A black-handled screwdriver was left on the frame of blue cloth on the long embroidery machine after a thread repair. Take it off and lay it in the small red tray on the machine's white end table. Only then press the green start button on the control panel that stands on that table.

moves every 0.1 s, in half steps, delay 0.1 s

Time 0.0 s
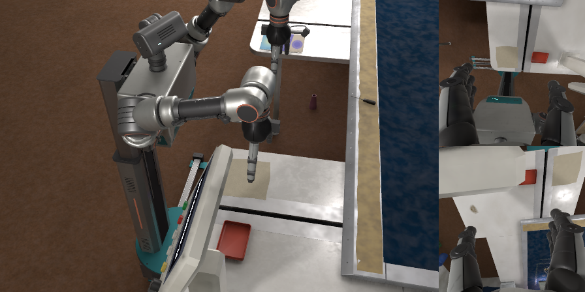C544 R516725472500600500523500597126t500425645i523574647m500574647r477574647e439697483 L538722577500600500477500403126t500576645i523426647m500426647r477426647e502690648

hold
B500504500
B500513500
B499526500
B499539500
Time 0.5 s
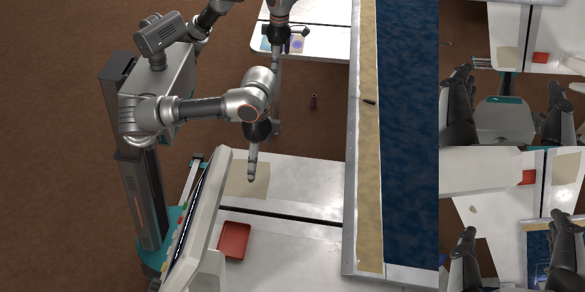C544 R516725474500600500523499597126t500425645i523574647m500574647r477574647e440697485 L538722578500600501477501403126t500576645i523426647m500426647r477426647e503690650

B499550500
B499557500
B499561501
B499562501
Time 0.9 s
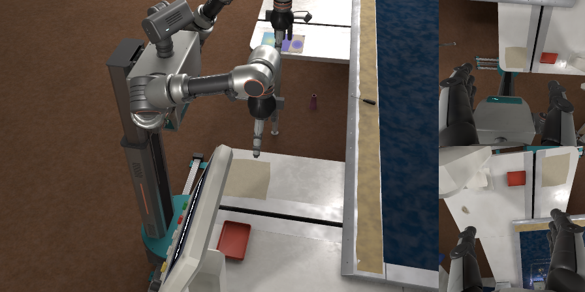C544 R521724498500600500523500597126t500425645i523574647m500574647r477574647e444697505 L543722602500600500477500403126t500576645i523426647m500426647r477426647e507690670

B499559500
B499554500
B499546500
B499536500
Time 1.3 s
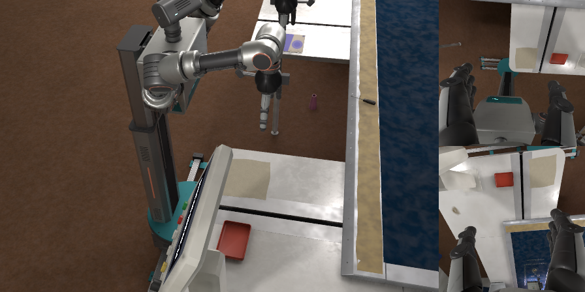C544 R527724523500600500523500597126t500425645i523574647m500574647r477574647e450697530 L549722628500600500477500403126t500576645i523426647m500426647r477426647e513690696

B500524500
B500511500
B499502496
B500501486
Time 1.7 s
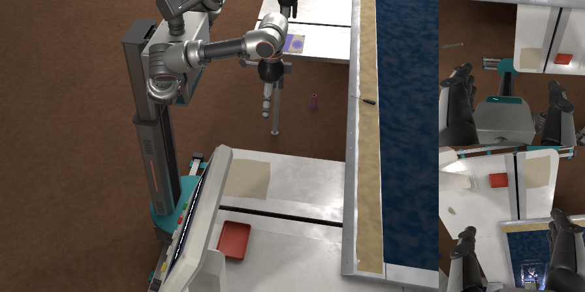C544 R529724532500600499523501597126t500425645i523574647m500574647r477574647e452697542 L551722637500600499477499403126t500576645i523426647m500426647r477426647e515690707

B501504475
B500507464
B499510454
B498512445
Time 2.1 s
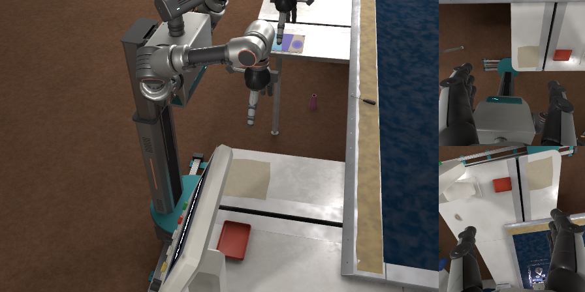C544 R517725525500600500531500595126t500425645i523574647m500574647r477574647e443697542 L548722627500600500469500405126t500576645i523426647m500426647r477426647e518690702

B498513437
B498514431
B497515426
B496515423
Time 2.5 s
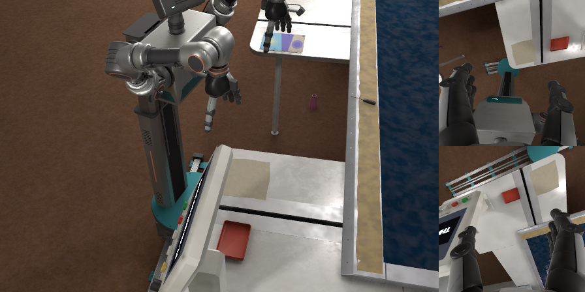C544 R487725517500600500549500587126t500425645i523574647m500574647r477574647e420697548 L538722612500600500451500413126t500576645i523426647m500426647r477426647e523690692

B495515422
B494515423
B493514425
B493512429
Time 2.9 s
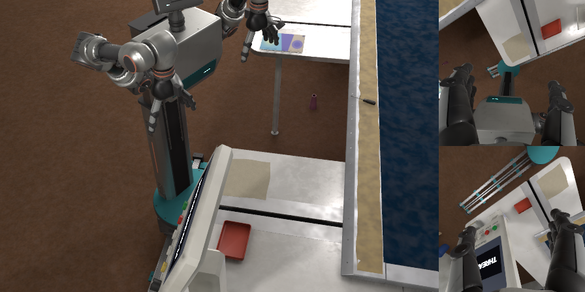C544 R450725517500600500568500573126t500425645i523574647m500574647r477574647e392697562 L521722597500600500432500427126t500576645i523426647m500426647r477426647e526690678

B493511434
B493509441
B494507449
B495506459
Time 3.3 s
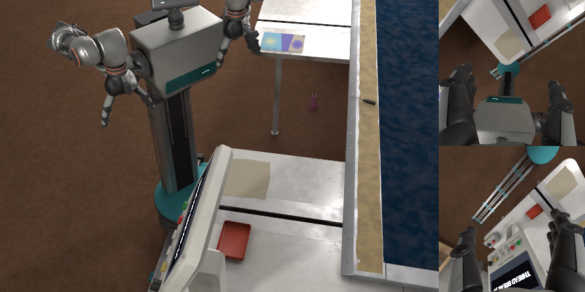C544 R418725523500600500581500558126t500425645i523574647m500574647r477574647e369697580 L504722587500600500419500442126t500576645i523426647m500426647r477426647e524690666

B496505470
B497503481
B499501491
hold
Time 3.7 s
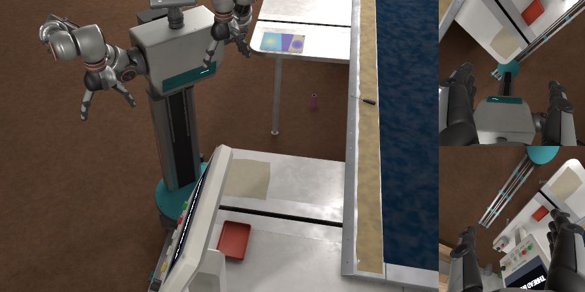C544 R405725528500600500586500551126t500425645i523574647m500574647r477574647e360697590 L496722585500600500414500448126t500576645i523426647m500426647r477426647e522690660

hold
hold
hold
hold
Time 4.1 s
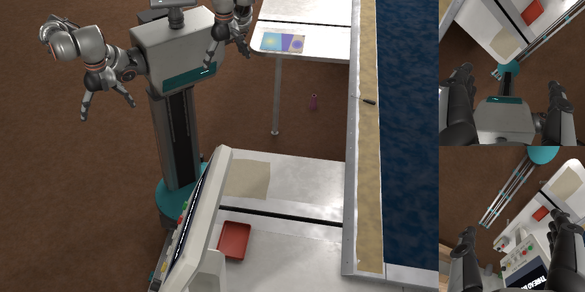C544 R406725527500600500586500551126t500425645i523574647m500574647r477574647e360697590 L496722584500600500414500448126t500576645i523426647m500426647r477426647e522690660

L507504506t500495500i500505500m500505500r500505500
L518512512t500489500i500511500m500511500r500511500e529500512
L533524523500498500500t500488500i500512500m500512500r500512500e550500522
L549534534t500490500i500511500m500511500r500511500
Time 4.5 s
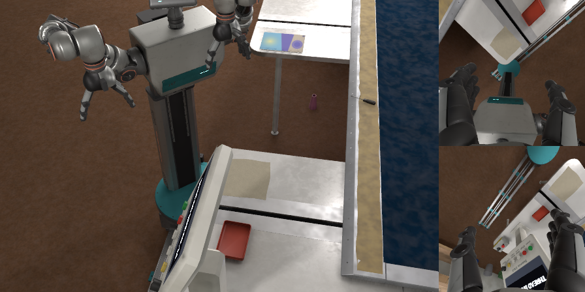C544 R405725527500600500586500551126t500425645i523574647m500574647r477574647e360697590 L498724586500600500414500448116t500568645i523434647m500434647r477434647e525690661

L567544546500496500500t500493500i500511500m500511500r500511500
L579552556500496500500t500494500i500511500m500511500r500511500e596510555
L587558564500494500500t500494500i500511500m500511500r500511500e601520562
L591562564501494502500t500493500i500511500m500511500r500511500e599530563
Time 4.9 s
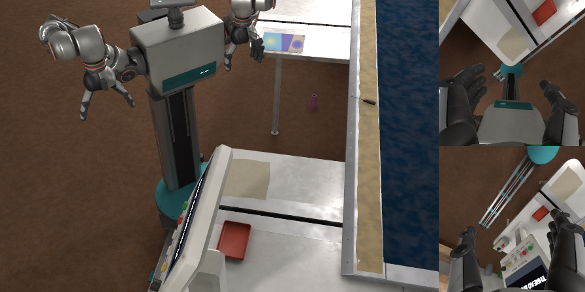C544 R405725527500600500586500551126t500425645i523574647m500574647r477574647e360697590 L511732595500600500416500446096t500560646i523446647m500446647r477446647e542690672

L593564563503494501500t500492499i500511500m500511500r500511500e597538562
L593562563502494499500t500491499i500511500m500511500r500511500
L591562564502494499500t500490500i500511500m500511500r500511500
L589562565502494499500t500490500i500505500m500505500r500505500e579560567
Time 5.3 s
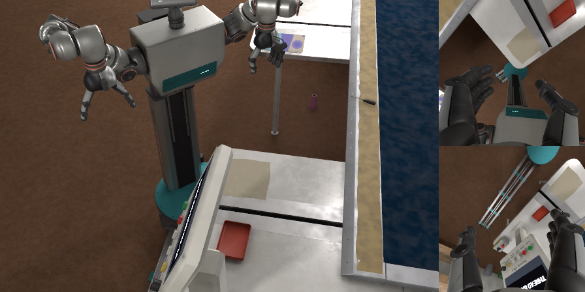C544 R406725527500600500586500551126t500425645i523574647m500574647r477574647e359697590 L534748611500600499419499442072t500551645i523461647m500461647r477461647e563698686

L590562567502492499500t500490500i500504500m500504500r500504500
L594564565502492499500t500490500
L591564564502492499500t500499500i500501500m500501500r500501500e559568571
L591564564502492499500t500494499i500505499m500505499r500505499e553576571
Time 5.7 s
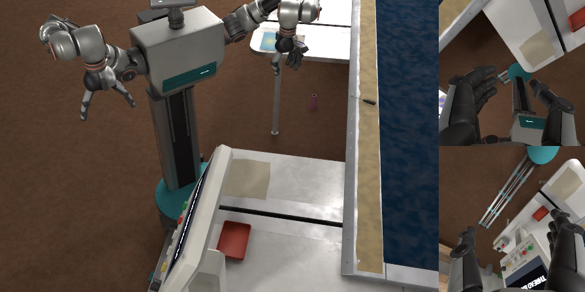C544 R406725527500600500586500551126t500425645i523574647m500574647r477574647e360697590 L554762626500600500422499437057t500540645i523466647m500466647r477466647e579711702

L591562564502492499500t500498500i500501500m500501500r500501500e542572576
L591562564501492497500t500495500e531568576
L591562564501492497500t500494500i500502500m500502500r500502500e524570574
L591564564502492499500t500488498i500506499m500506499r500506499e523582571
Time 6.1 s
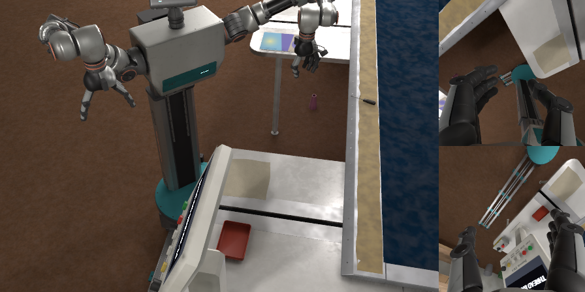C544 R405725527500600500586500551126t500425645i523574647m500574647r477574647e360697590 L574776640500600500426500433052t500537645i523467647m500467647r477467647e589728719

L591564564500492500500t500499500i500499500m500499500r500499500
R502500499 L594564565502492499500
L593562563501492497500
L591562564501492497500
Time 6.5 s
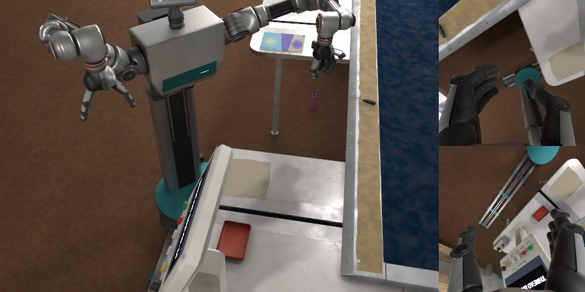C544 R406725527500600500586500551126t500425645i523574647m500574647r477574647e360697590 L594790654499600500430499428048t500533645i523468647m500468647r477468647e592745734

L591562564501492497500
L593562563501492497500
L594564565500492500500
L594562565500492500500
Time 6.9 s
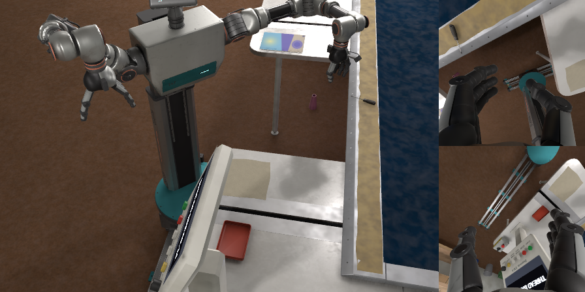C544 R406725527500600500586500551126t500425645i523574647m500574647r477574647e360697590 L614804669499600500435499424050t500535645i523467647m500467647r477467647e590759746

L594562565501492497500
L593562563501494497500
L593562563501494497500
L593562563501494497500
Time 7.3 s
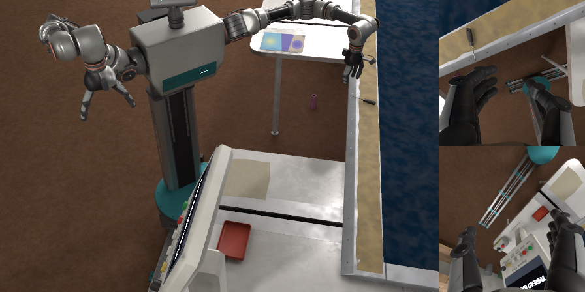C544 R406725527500600500586500551126t500425645i523574647m500574647r477574647e360697590 L634819683498600500439499421050t500535645i523467647m500467647r477467647e588766751

L593562563500494496500
L592560560498494496500
L583554554499494498500
L574546548501496497500
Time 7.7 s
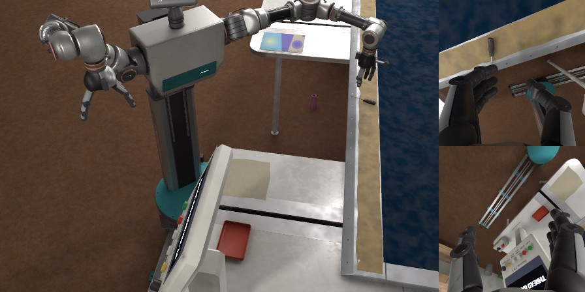C544 R406725527500600500586500551126t500425645i523574647m500574647r477574647e360697590 L653833697498600500443499418050t500535645i523467647m500467647r477467647e589766749

Re500502500 L560536536500498496500e513506469
L547526526500498496500e513510473
L533518517
L521510509
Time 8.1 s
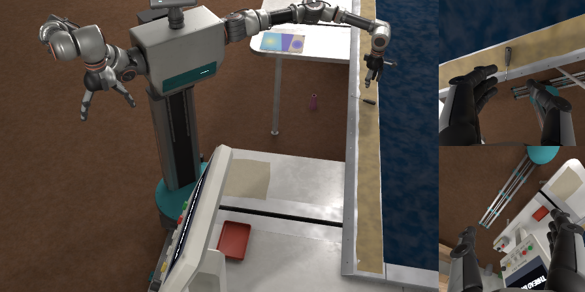C544 R406725527500600500586500551126t500425645i523574647m500574647r477574647e360697590 L664840705499600500444500417050t500535645i523467647m500467647r477467647e592766742

hold
L503500501
hold
L500500500
hold
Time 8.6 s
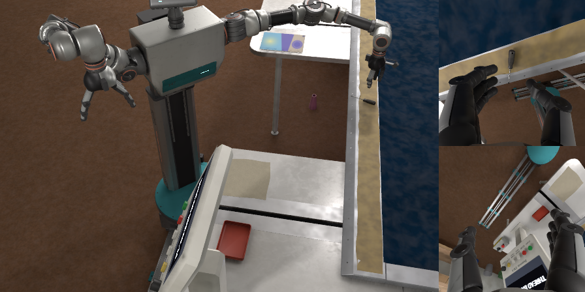C544 R406725527500600500586500551126t500425645i523574647m500574647r477574647e360697590 L667841706500600500444500417050t500535645i523467647m500467647r477467647e593767740

hold
L502510499t500495500i500505500m500505500r500505500
L502520499
L504538500500504500500t500495500i500505500m500505500r500505500
L507556501500506500500t500496499i500502499m500502499r500502499
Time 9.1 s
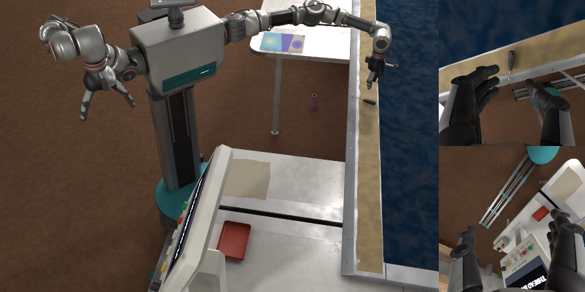C544 R405725527500600500586500551126t500425645i523574647m500574647r477574647e360697590 L667844706500600500444500417043t500531645i523471647m500471647r477471647e593767739

L509572501500506500500t500491498i500505499m500505499r500505499
L509580501500508500500t500498500i500501500m500501500r500501500
L508574499t500495499i500503500m500503500r500503500
L504562500499502498500t500502501i500499501m500499501r500499501
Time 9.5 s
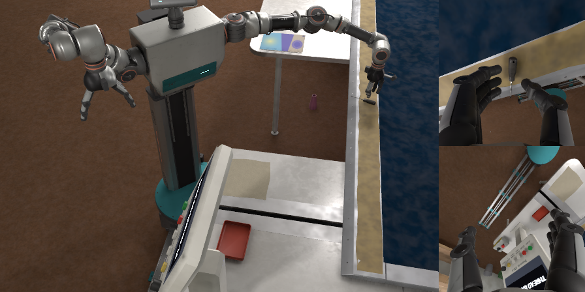C544 R406725527500600500586500551126t500425645i523574647m500574647r477574647e360697590 L669860706499600501439500420035t500526644i523474646m500474646r477474646e595773732

L503546501
L500530500i500499500m500499500r500499500
L500520500
L500514500
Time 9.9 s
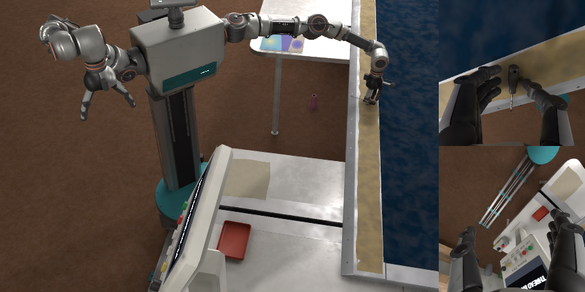C544 R406725527500600500586500551126t500425645i523574647m500574647r477574647e360697590 L669869706500600500439500421036t500527645i523473647m500473647r477473647e595779728

L502508499
hold
Lt500501500
hold
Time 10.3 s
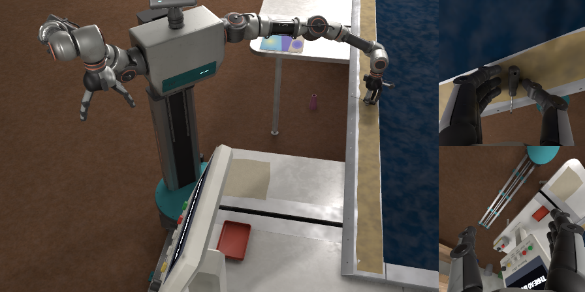C544 R405725527500600500586500551126t500425645i523574647m500574647r477574647e360697590 L669870706500600500439500421036t500528645i523474646m500474646r477474646e595781727

Lt500497500i500502500m500503500r500503500
Lt500495500i500505500m500505500r500505500
L500502500
L500502500500500500500t500495500i500505500m500505500r500505500
Lt500495500i500505500m500505500r500505500
Lt500495500i500504500m500505500r500505500
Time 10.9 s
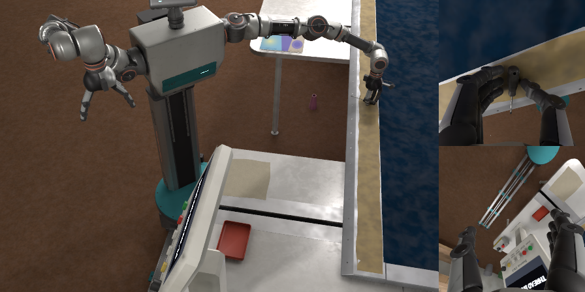C544 R405725527500600500586500551126t500425645i523574647m500574647r477574647e360697590 L669870706500600500439500421028t500524645i523478646m500478646r477478646e595780727

Lt500495500i500505500m500505500r500505500
Lt500495500i500505500m500505500r500505500
Lt500495500i500505500m500505500r500505500
Lt500499500i500505500m500499500r500505500
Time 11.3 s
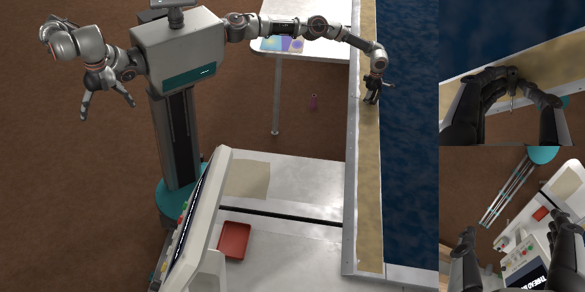C544 R405725527500600500586500551126t500425645i523574647m500574647r477574647e360697590 L669870706500600500439500421018t500519645i523484646m500484647r477484646e595780727

Lt500501500i500501500m500499500r500505500
Lt500498500m500502500r500501500
Lt500492498i500503499m500505499r500502499
Lt500486495i500507498m500508498r500505498
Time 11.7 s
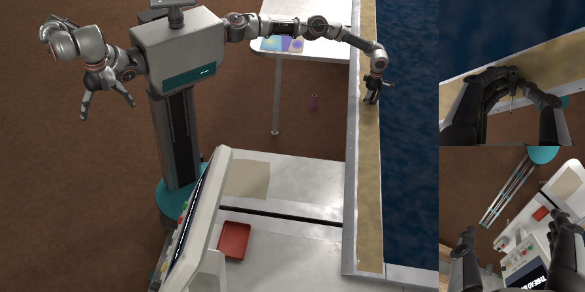C544 R405725527500600500586500551126t500425645i523574647m500574647r477574647e360697590 L669870706500600500439500421018t500519645i523485647m500484647r477488647e595780727

Lt500482493i500509497m500509497r500508497
Lt500484493i500509496
L500502500i500510496m500510496r500509496
hold
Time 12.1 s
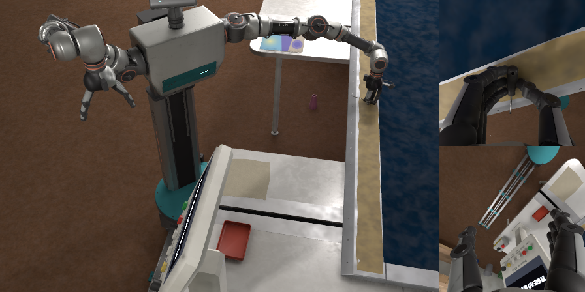C544 R405725527500600500586500551126t500425645i523574647m500574647r477574647e360697590 L669870706500600500439500421014t500517645i523486647m500485647r477488647e595780727

hold
hold
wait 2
L499494498
L498484496
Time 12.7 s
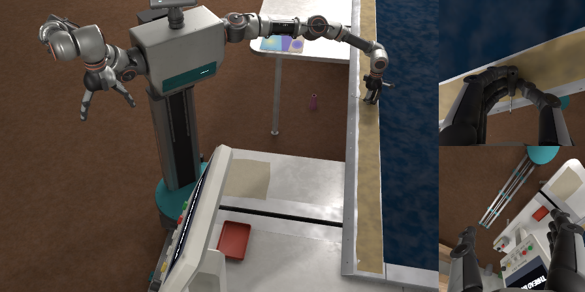C544 R406725527500600500586500551126t500425645i523574647m500574647r477574647e360697590 L669870706500600500439500421014t500517645i523486647m500485647r477488646e595780727

L496468495
L489454489500496500500
L476442478500488500500
L464438465500482500500
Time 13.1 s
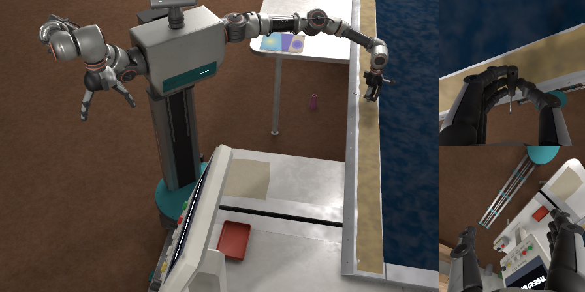C544 R406725527500600500586500551126t500425645i523574647m500574647r477574647e360697590 L667862704500600500441500419014t500517645i523486647m500485647r477488646e595775731

L447448444501476502500
L430464425501470502500
L420480416499466503500
L416490411499464503500
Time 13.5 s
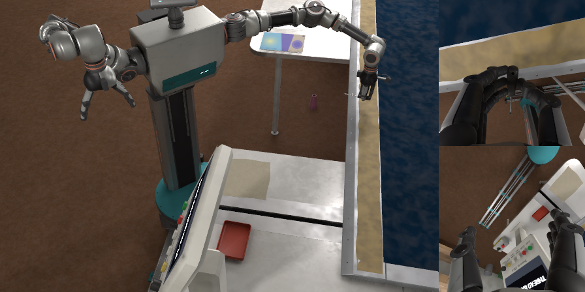C544 R406725527500600500586500551126t500425645i523574647m500574647r477574647e360697590 L655852691501600500458501409014t500517645i523486647m500485647r477488646e593769740

L415496410501460502500
L415496410501458502500
L414496412499456503500
L414496412498456501500
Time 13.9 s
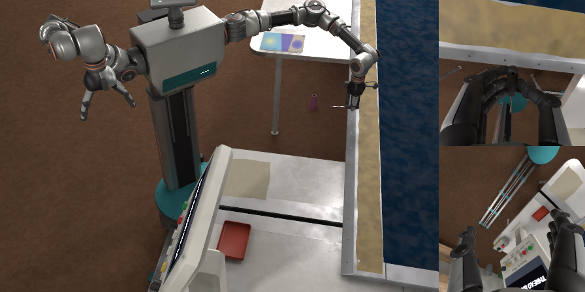C544 R406725527500600500586500551126t500425645i523574647m500574647r477574647e360697590 L636851671501600500487501401014t500517645i523486647m500485647r477488646e593767738

L414498412498454501500
L415498410499452503500e511488443
L416496411499452503500e511484433
L416496411501452502500
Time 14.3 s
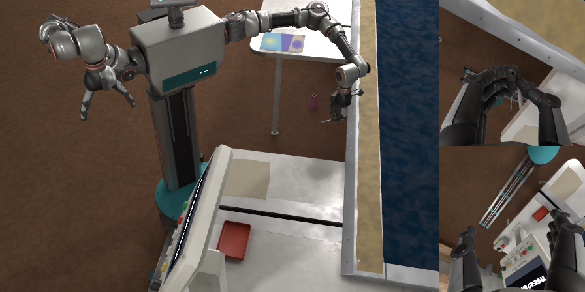C544 R406724527500600500586500551126t500425645i523574647m500574647r477574647e360697590 L618850652501600500522500403014t500517645i523486647m500485647r477488646e596766729

L416496411501450502500
L416496411498450501500
L417496413498452501500
L417494413501452502500e496490406
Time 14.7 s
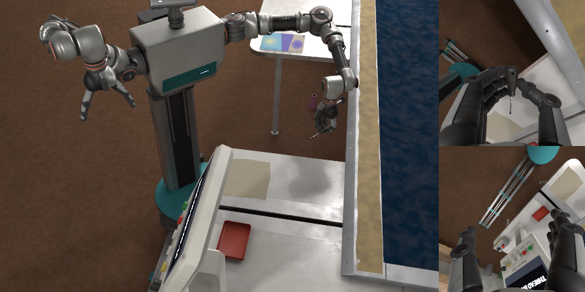C544 R406725527500600500586500551126t500425645i523574647m500574647r477574647e360697590 L599850632501600500556500417014t500517645i523486647m500485647r477488646e598764713

L416496411501452502500e491486404
L416496411498452501500
L416496411498454501500
L417496413500456500500
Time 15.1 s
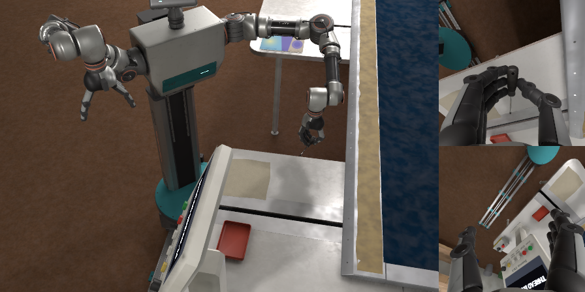C544 R406725527500600500586500551126t500425645i523574647m500574647r477574647e360697590 L581849613500600500582500443014t500517645i523486647m500485647r477488646e596762692

L417496413500458500500
L414496412498458501500
L414496412498460501500e451494403
Re498498501 L417496415500464500500e447498407
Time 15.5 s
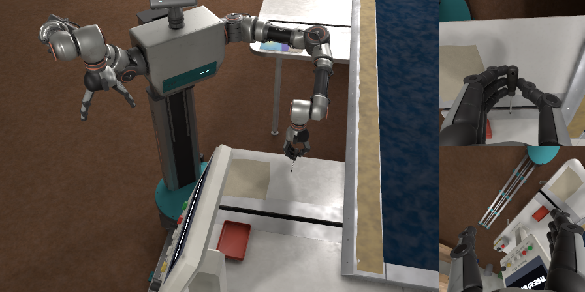C544 R406725527500600500586500551126t500425645i523574647m500574647r477574647e360697590 L562848594500600500596500472014t500517645i523486647m500485647r477488646e589762670

L423494419498468501500e446504416
L430496425498474501500
L441498440500480500500
L455498454497484499500
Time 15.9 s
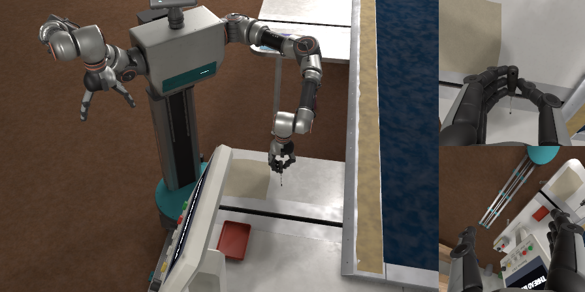C544 R405725527500600500586500551126t500425645i523574647m500574647r477574647e360697590 L546847576500600501600500494014t500517645i523486647m500485647r477488646e576762651

L470498469497490499500
L482498482498494501500
L492500492
hold
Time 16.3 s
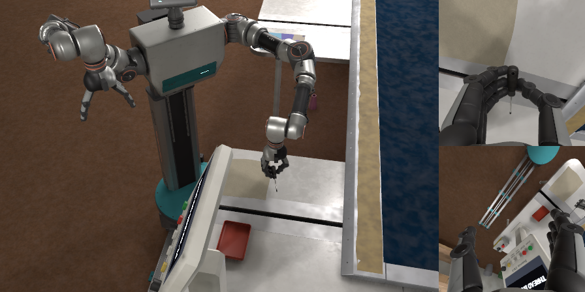C544 R406725527500600500586500551126t500425645i523574647m500574647r477574647e360697590 L540847570500600500600500501014t500517645i523486647m500485647r477488646e570763644

hold
L500500500
B500499499
B506494490
B516485473
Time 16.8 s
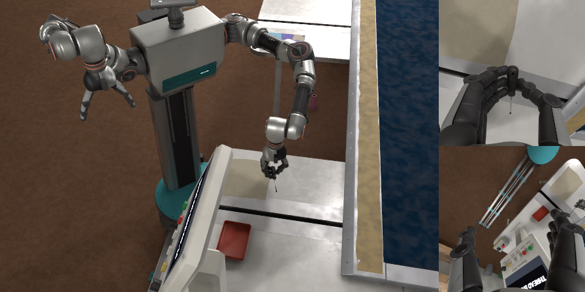C544 R405724527500600500586500551126t500425645i523574647m500574647r477574647e359697590 L539847570500600500600500501014t500517645i523486647m500485647r477488646e569763643

B526476455
B534471444
R489510483 B537470441
B534475447
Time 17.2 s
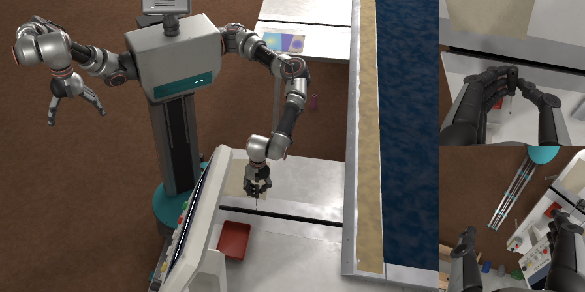C544 R379725518500600500592500539126t500425645i523574647m500574647r477574647e345697587 L518847541500600500599500487014t500517645i523486647m500485647r477488646e560763615

B527483459
B515491477
hold
hold
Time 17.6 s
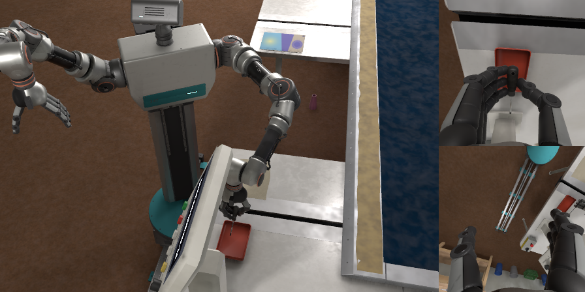C544 R359725512500600500596499529126t500425645i523574647m500574647r477574647e331697585 L500847521500600500597500476014t500517645i523486647m500485647r477488646e548763585

hold
hold
hold
hold
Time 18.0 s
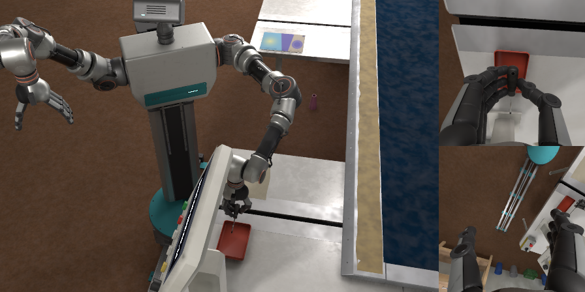C544 R361724514500600500596500529126t500425645i523574647m500574647r477574647e332697585 L502847522500600500597500477014t500517645i523486647m500485647r477488646e548763586

hold
hold
L500508500
L499520498
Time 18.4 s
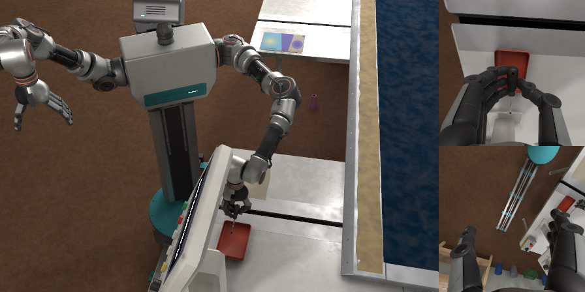C544 R361724513500600500596500529126t500425645i523574647m500574647r477574647e332697585 L502847522500600500597500477014t500517645i523486647m500485647r477488646e548763586

L497538497500502500500
L496554495
L497570493500502500500
L497580493500504500500t500486494r500509496
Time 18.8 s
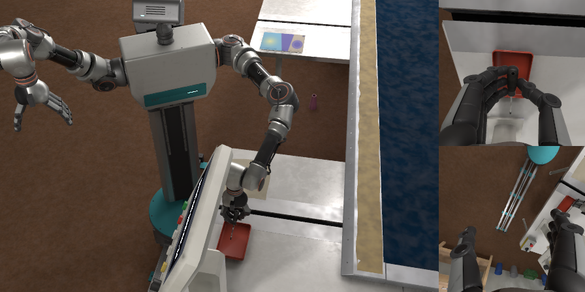C544 R360725513500600500596500529126t500425645i523574647m500574647r477574647e332697585 L501857521500600500597500476014t500517645i523486647m500485647r477488646e546768585

L496576495
L497566497
L499550498497500499500
L501536497
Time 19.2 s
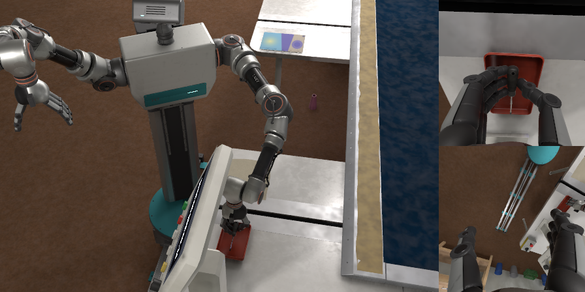C544 R361725513500600500596500529126t500425645i523574647m500574647r477574647e332697585 L500872520500600501597500474014t500517645i523486647m500485647r477488646e542779583

L499524498
L498516501
hold
hold
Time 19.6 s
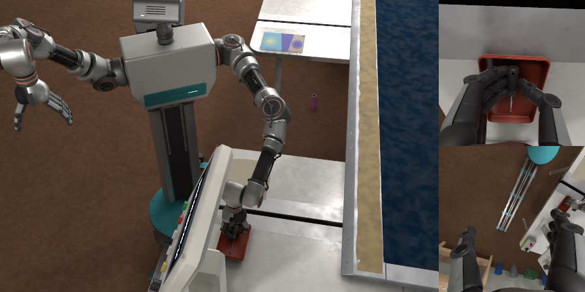C544 R361725513500600500596500529126t500425645i523574647m500574647r477574647e332697585 L500877520500600500597500474014t500517645i523487646m500485647r477488646e540783583

Lt500492497i500505498m500505498r500504498
L502500499t500499500i500500501m500500501r500500501
L502498499t500501500i500499500m500499500r500499500
L500496500t500501500i500498500m500498500r500499500
R507504497499500498500 Lt500502499i500498499m500498499r500498499
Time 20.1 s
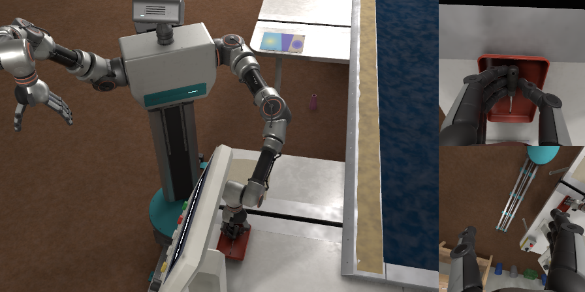C544 R361725513500600500596500529126t500425645i523574647m500574647r477574647e331697585 L500876520500600500597500474016t500519645i523486647m500484647r477487647e540782583

R515510494500502496500 Lt500502500i500497500m500497500r500497500
R529518486501504491500 L500496500t500509500i500491500m500492500r500490500
R543526478500506485500 L500494500t500513500i500486500m500487500r500485500
R556538473501508476500 L500490500t500517500i500482500m500483500r500481500
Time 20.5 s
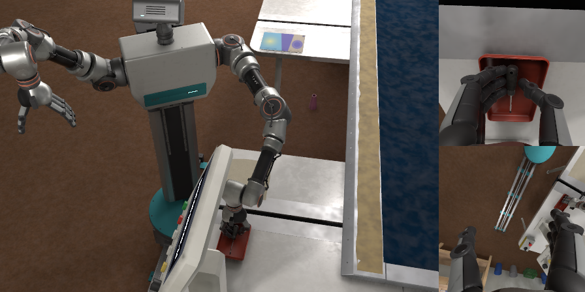C544 R364727512503600500596497528126t500425645i523574647m500574647r477574647e332698584 L500876520500600499597500474023t500522645i523482647m500481647r477483647e540782583

R565544469500510470500 L500484500t500519500i500481500m500482500r500480500
R569544467502512467500 L500476500t500520500i500481500m500481500r500481500
R567544468501512465500 L500472500t500520500i500481500m500481500r500481500
R564542471500512463500 L500466500i500486500m500486500r500486500
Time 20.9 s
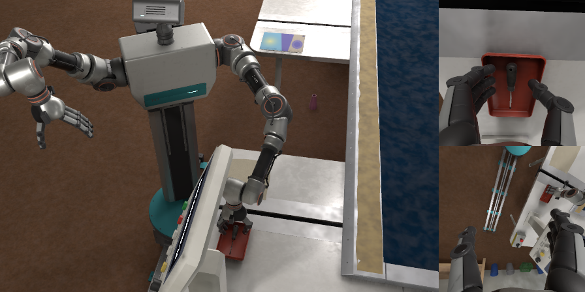C544 R378735505523597500595477520126t500425645i523574647m500574647r477574647e331703578 L500872520500600499597500474064t500541645i523460647m500460647r477460647e542780583

R562540472500514463500 L503460501
R559540471500514463500 L503452503
R560540473500512463500 L503448503
R560538473500512463500 L508444508r500499500
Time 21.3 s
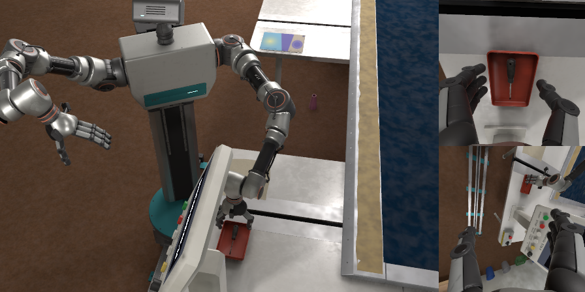C544 R391743500544590498589456512126t500425645i523574647m500574647r477574647e327710573 L500865520500600499597500474090t500554645i523447647m500447647r477447647e544774584

R560538473500512463500e474550478 L512440514
R561540475500514463500e476554478 L519440520
R561540475500514463500 L523444525
R565540473500512463500 L527450530e537460526
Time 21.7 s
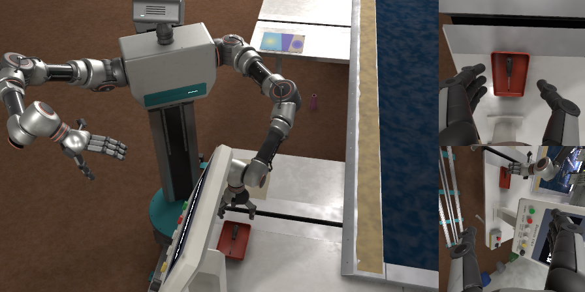C544 R406753493568573493573432503126t500425645i523574647m500574647r477574647e323720568 L503851523500600499597500474091t500555645i523446647m500446647r477446647e550766587

R569542474500512463500 L531454533
R575546471501514465500 L530462531
R575546471501514465500 L529470529
R572542475500512470500 L526476526
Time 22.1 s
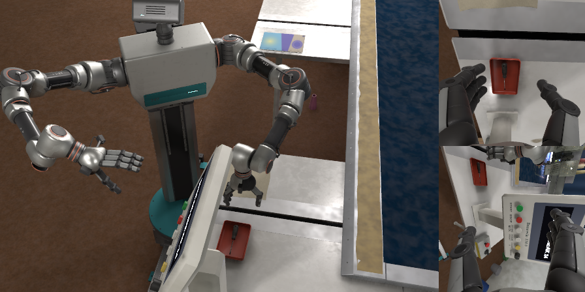C544 R422761487583554487554416496126t500425645i523574647m500574647r477574647e322730562 L509841530500600499597500474091t500555645i523446647m500446647r477446647e558758593

R565536480499508477500 L522480521
R557528485498506484500e522528474 L517484519
R545522488e525506481 L512488514
R530514494498502496500e521498487 L510490509
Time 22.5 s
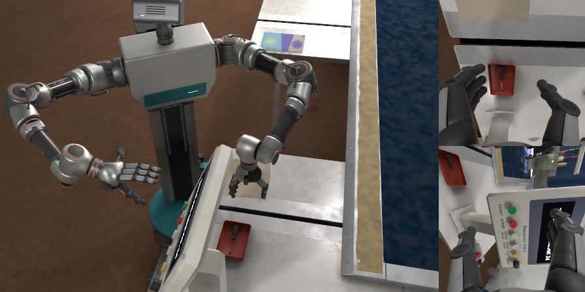C544 R436769482590539482538408492126t500425645i523574647m500574647r477574647e326740555 L514836535500600499597500474091t500555645i523446647m500446647r477446647e563755598

R518508497e512498493 L507494506
Re506498498
R502500499
hold
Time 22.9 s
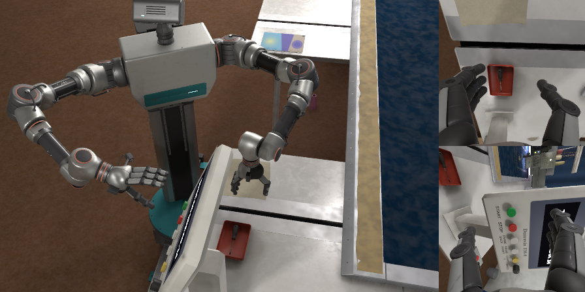C544 R441771481591537481536407492126t500425645i523574647m500574647r477574647e329739553 L516835536500600499597500474091t500555645i523446647m500446647r477446647e565754600

hold
R500500500t500501500
Rt500512505i500492504m500492504r500492504
Rt500546511i500474509m500474509r500474509
Rt500578504i500451510m500451510r500451510
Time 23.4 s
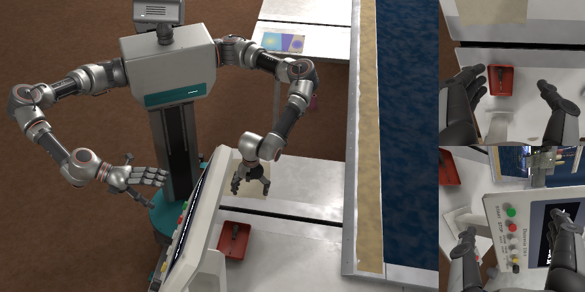C544 R441771481591537481536407493126t500427646i523573647m500573647r477573647e329739553 L516835536500600499597500474091t500555645i523446647m500446647r477446647e565754600

Rt500599483i500451506m500451506r500451506
Rt500581474i500458500m500458500r500458500
hold
Rt500520488i500492499m500491499r500492499
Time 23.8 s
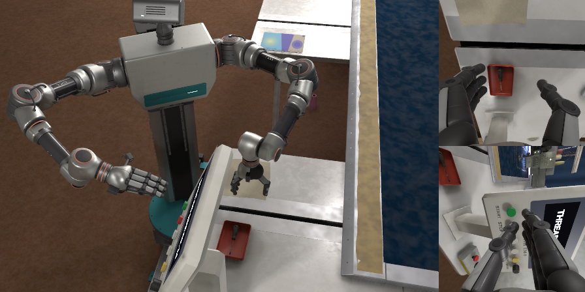C544 R441771481591537481536407493000t500514647i523521657m500525657r477521657e329739553 L516835536500600500597500474091t500555645i523446647m500446647r477446647e565754600

Rt500508494i500497497m500482496r500497497
Rt500499498i500495486m500476485r500495486
Rt500486500i500496467m500478466r500496467
Rt500483500i500500459m500483458r500500459
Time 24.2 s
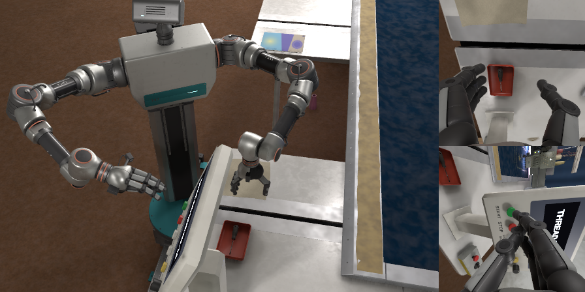C544 R441771481591537481536407493000t500518644i523507651m500527656r477507651e329739553 L516835536500600500597500474091t500555645i523446647m500446647r477446647e565754600

Rt500481501i500507469m500487461r500507469
Ri500508485m500489474r500508485
Rt500492501i500504495r500504495
Rt500496500i500503498m500500496r500503498
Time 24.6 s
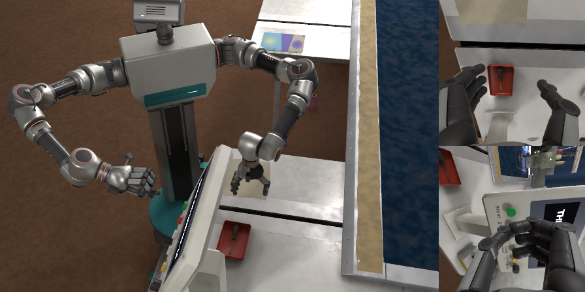C544 R441771481591537481536407493000t500502644i523508610m500513613r477508610e329739553 L516835536500600499597500474091t500555645i523446647m500446647r477446647e565754600

R502500499t500499500m500499496
R508502499t500501500
R516506496t500501501m500499499
R531514492m500499499
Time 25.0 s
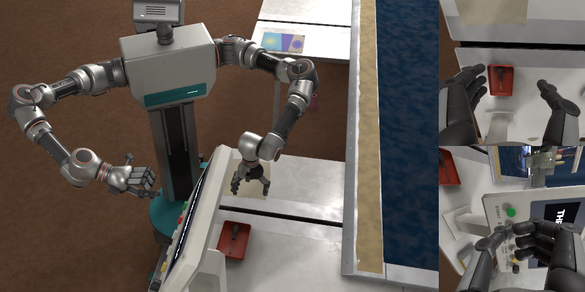C544 R441771481591537481536407493000t500499644i523511608m500513609r477511608e330739552 L516835536500600499597500474091t500555645i523446647m500446647r477446647e565754600

R545518488
R555522486
R554522484t500501500m500499500
R545520488
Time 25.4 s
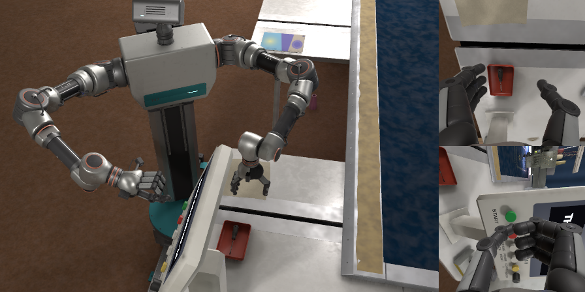C544 R450774479591537481536407493000t500499645i523511608m500512608r477511608e337741548 L516835536500600500597500474091t500555645i523446647m500446647r477446647e565754600

R534514493m500499500
R524510496e521494493
R516508498e517492495
R514504498e514494497
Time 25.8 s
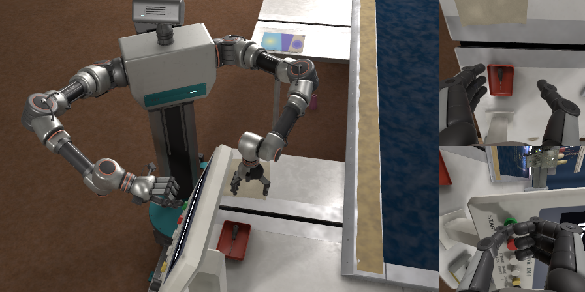C544 R458778477591537481536407493000t500500645i523511608m500511608r477511608e344742545 L516835536500600500597500474091t500555645i523446647m500446647r477446647e565754600

R514506497
Rt500499501
Rt500498502
hold
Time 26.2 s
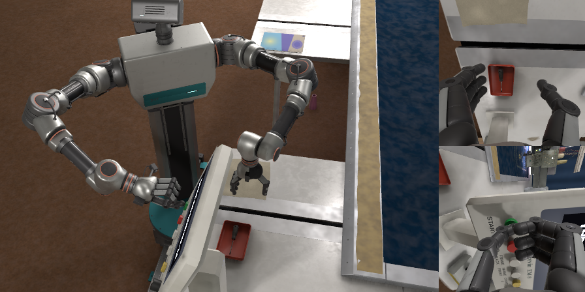C544 R459778477591537481536407493000t500502643i523511608m500511608r477511608e345741544 L515834536500600499597500474091t500555645i523446647m500446647r477446647e565754599

Rt500497503
R510502498
R504498498t500496503
R492494501t500496503
R468486507
R443478513t500497502
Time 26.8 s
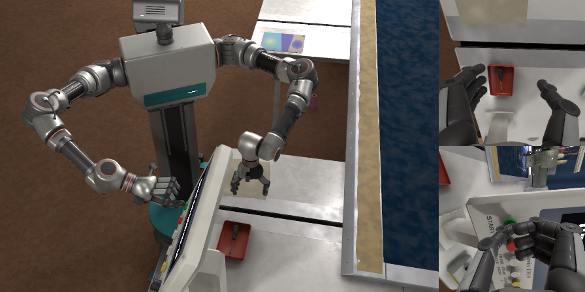C544 R459778477591537481536407493000t500501645i523511608m500511608r477511608e344741545 L516835536500600499597500474091t500555645i523446647m500446647r477446647e565754600

R421468518t500499500
R413464521t500501499
R423468517
R438476513t500501499
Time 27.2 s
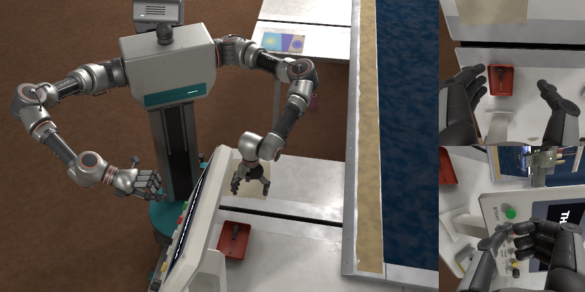C544 R443771480591537480536407493000t500499646i523511608m500511608r477511608e332736552 L515835536500600499597500474091t500555645i523446647m500446647r477446647e565754600

R460484508t500501499
R476490505
R488494503
hold
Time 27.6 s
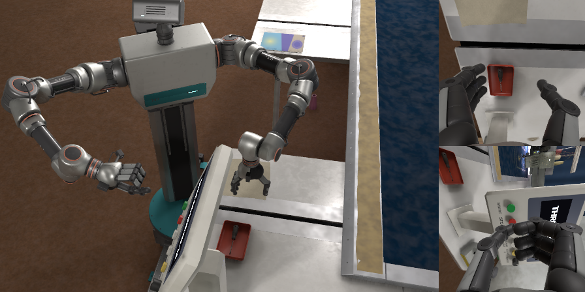C544 R433768482591537480536407493000t500500645i523511608m500511608r477511608e325734557 L516835536500600499597500474091t500555645i523446647m500446647r477446647e565754600

hold
hold
hold
hold
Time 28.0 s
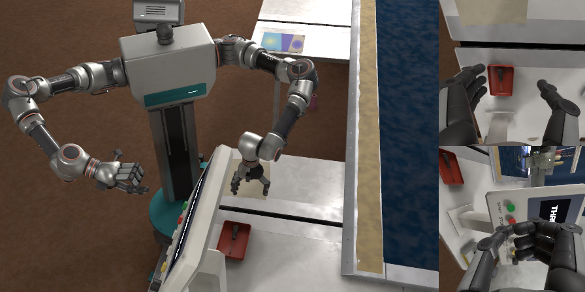C544 R433767482591537481536407493000t500500645i523511608m500511608r477511608e325734558 L516835536500600499597500474091t500555645i523446647m500446647r477446647e565754600

hold
hold
hold
hold
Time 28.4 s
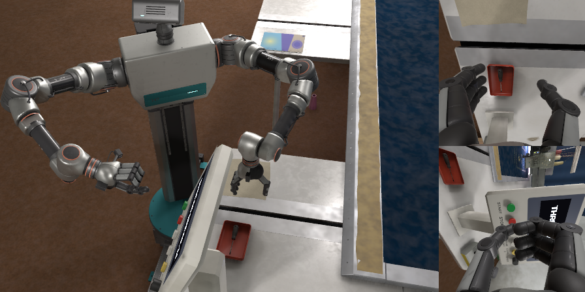C544 R433767482591537481536407493000t500500645i523511608m500511608r477511608e325734558 L516835536500600499597500474091t500555645i523446647m500446647r477446647e565754600

hold
hold
hold
hold
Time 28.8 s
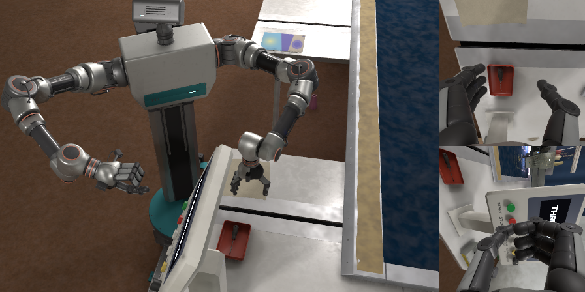C544 R433767482591537481536407493000t500500645i523511608m500511608r477511608e325734558 L516835536500600499597500474091t500555645i523446647m500446647r477446647e565754600

done
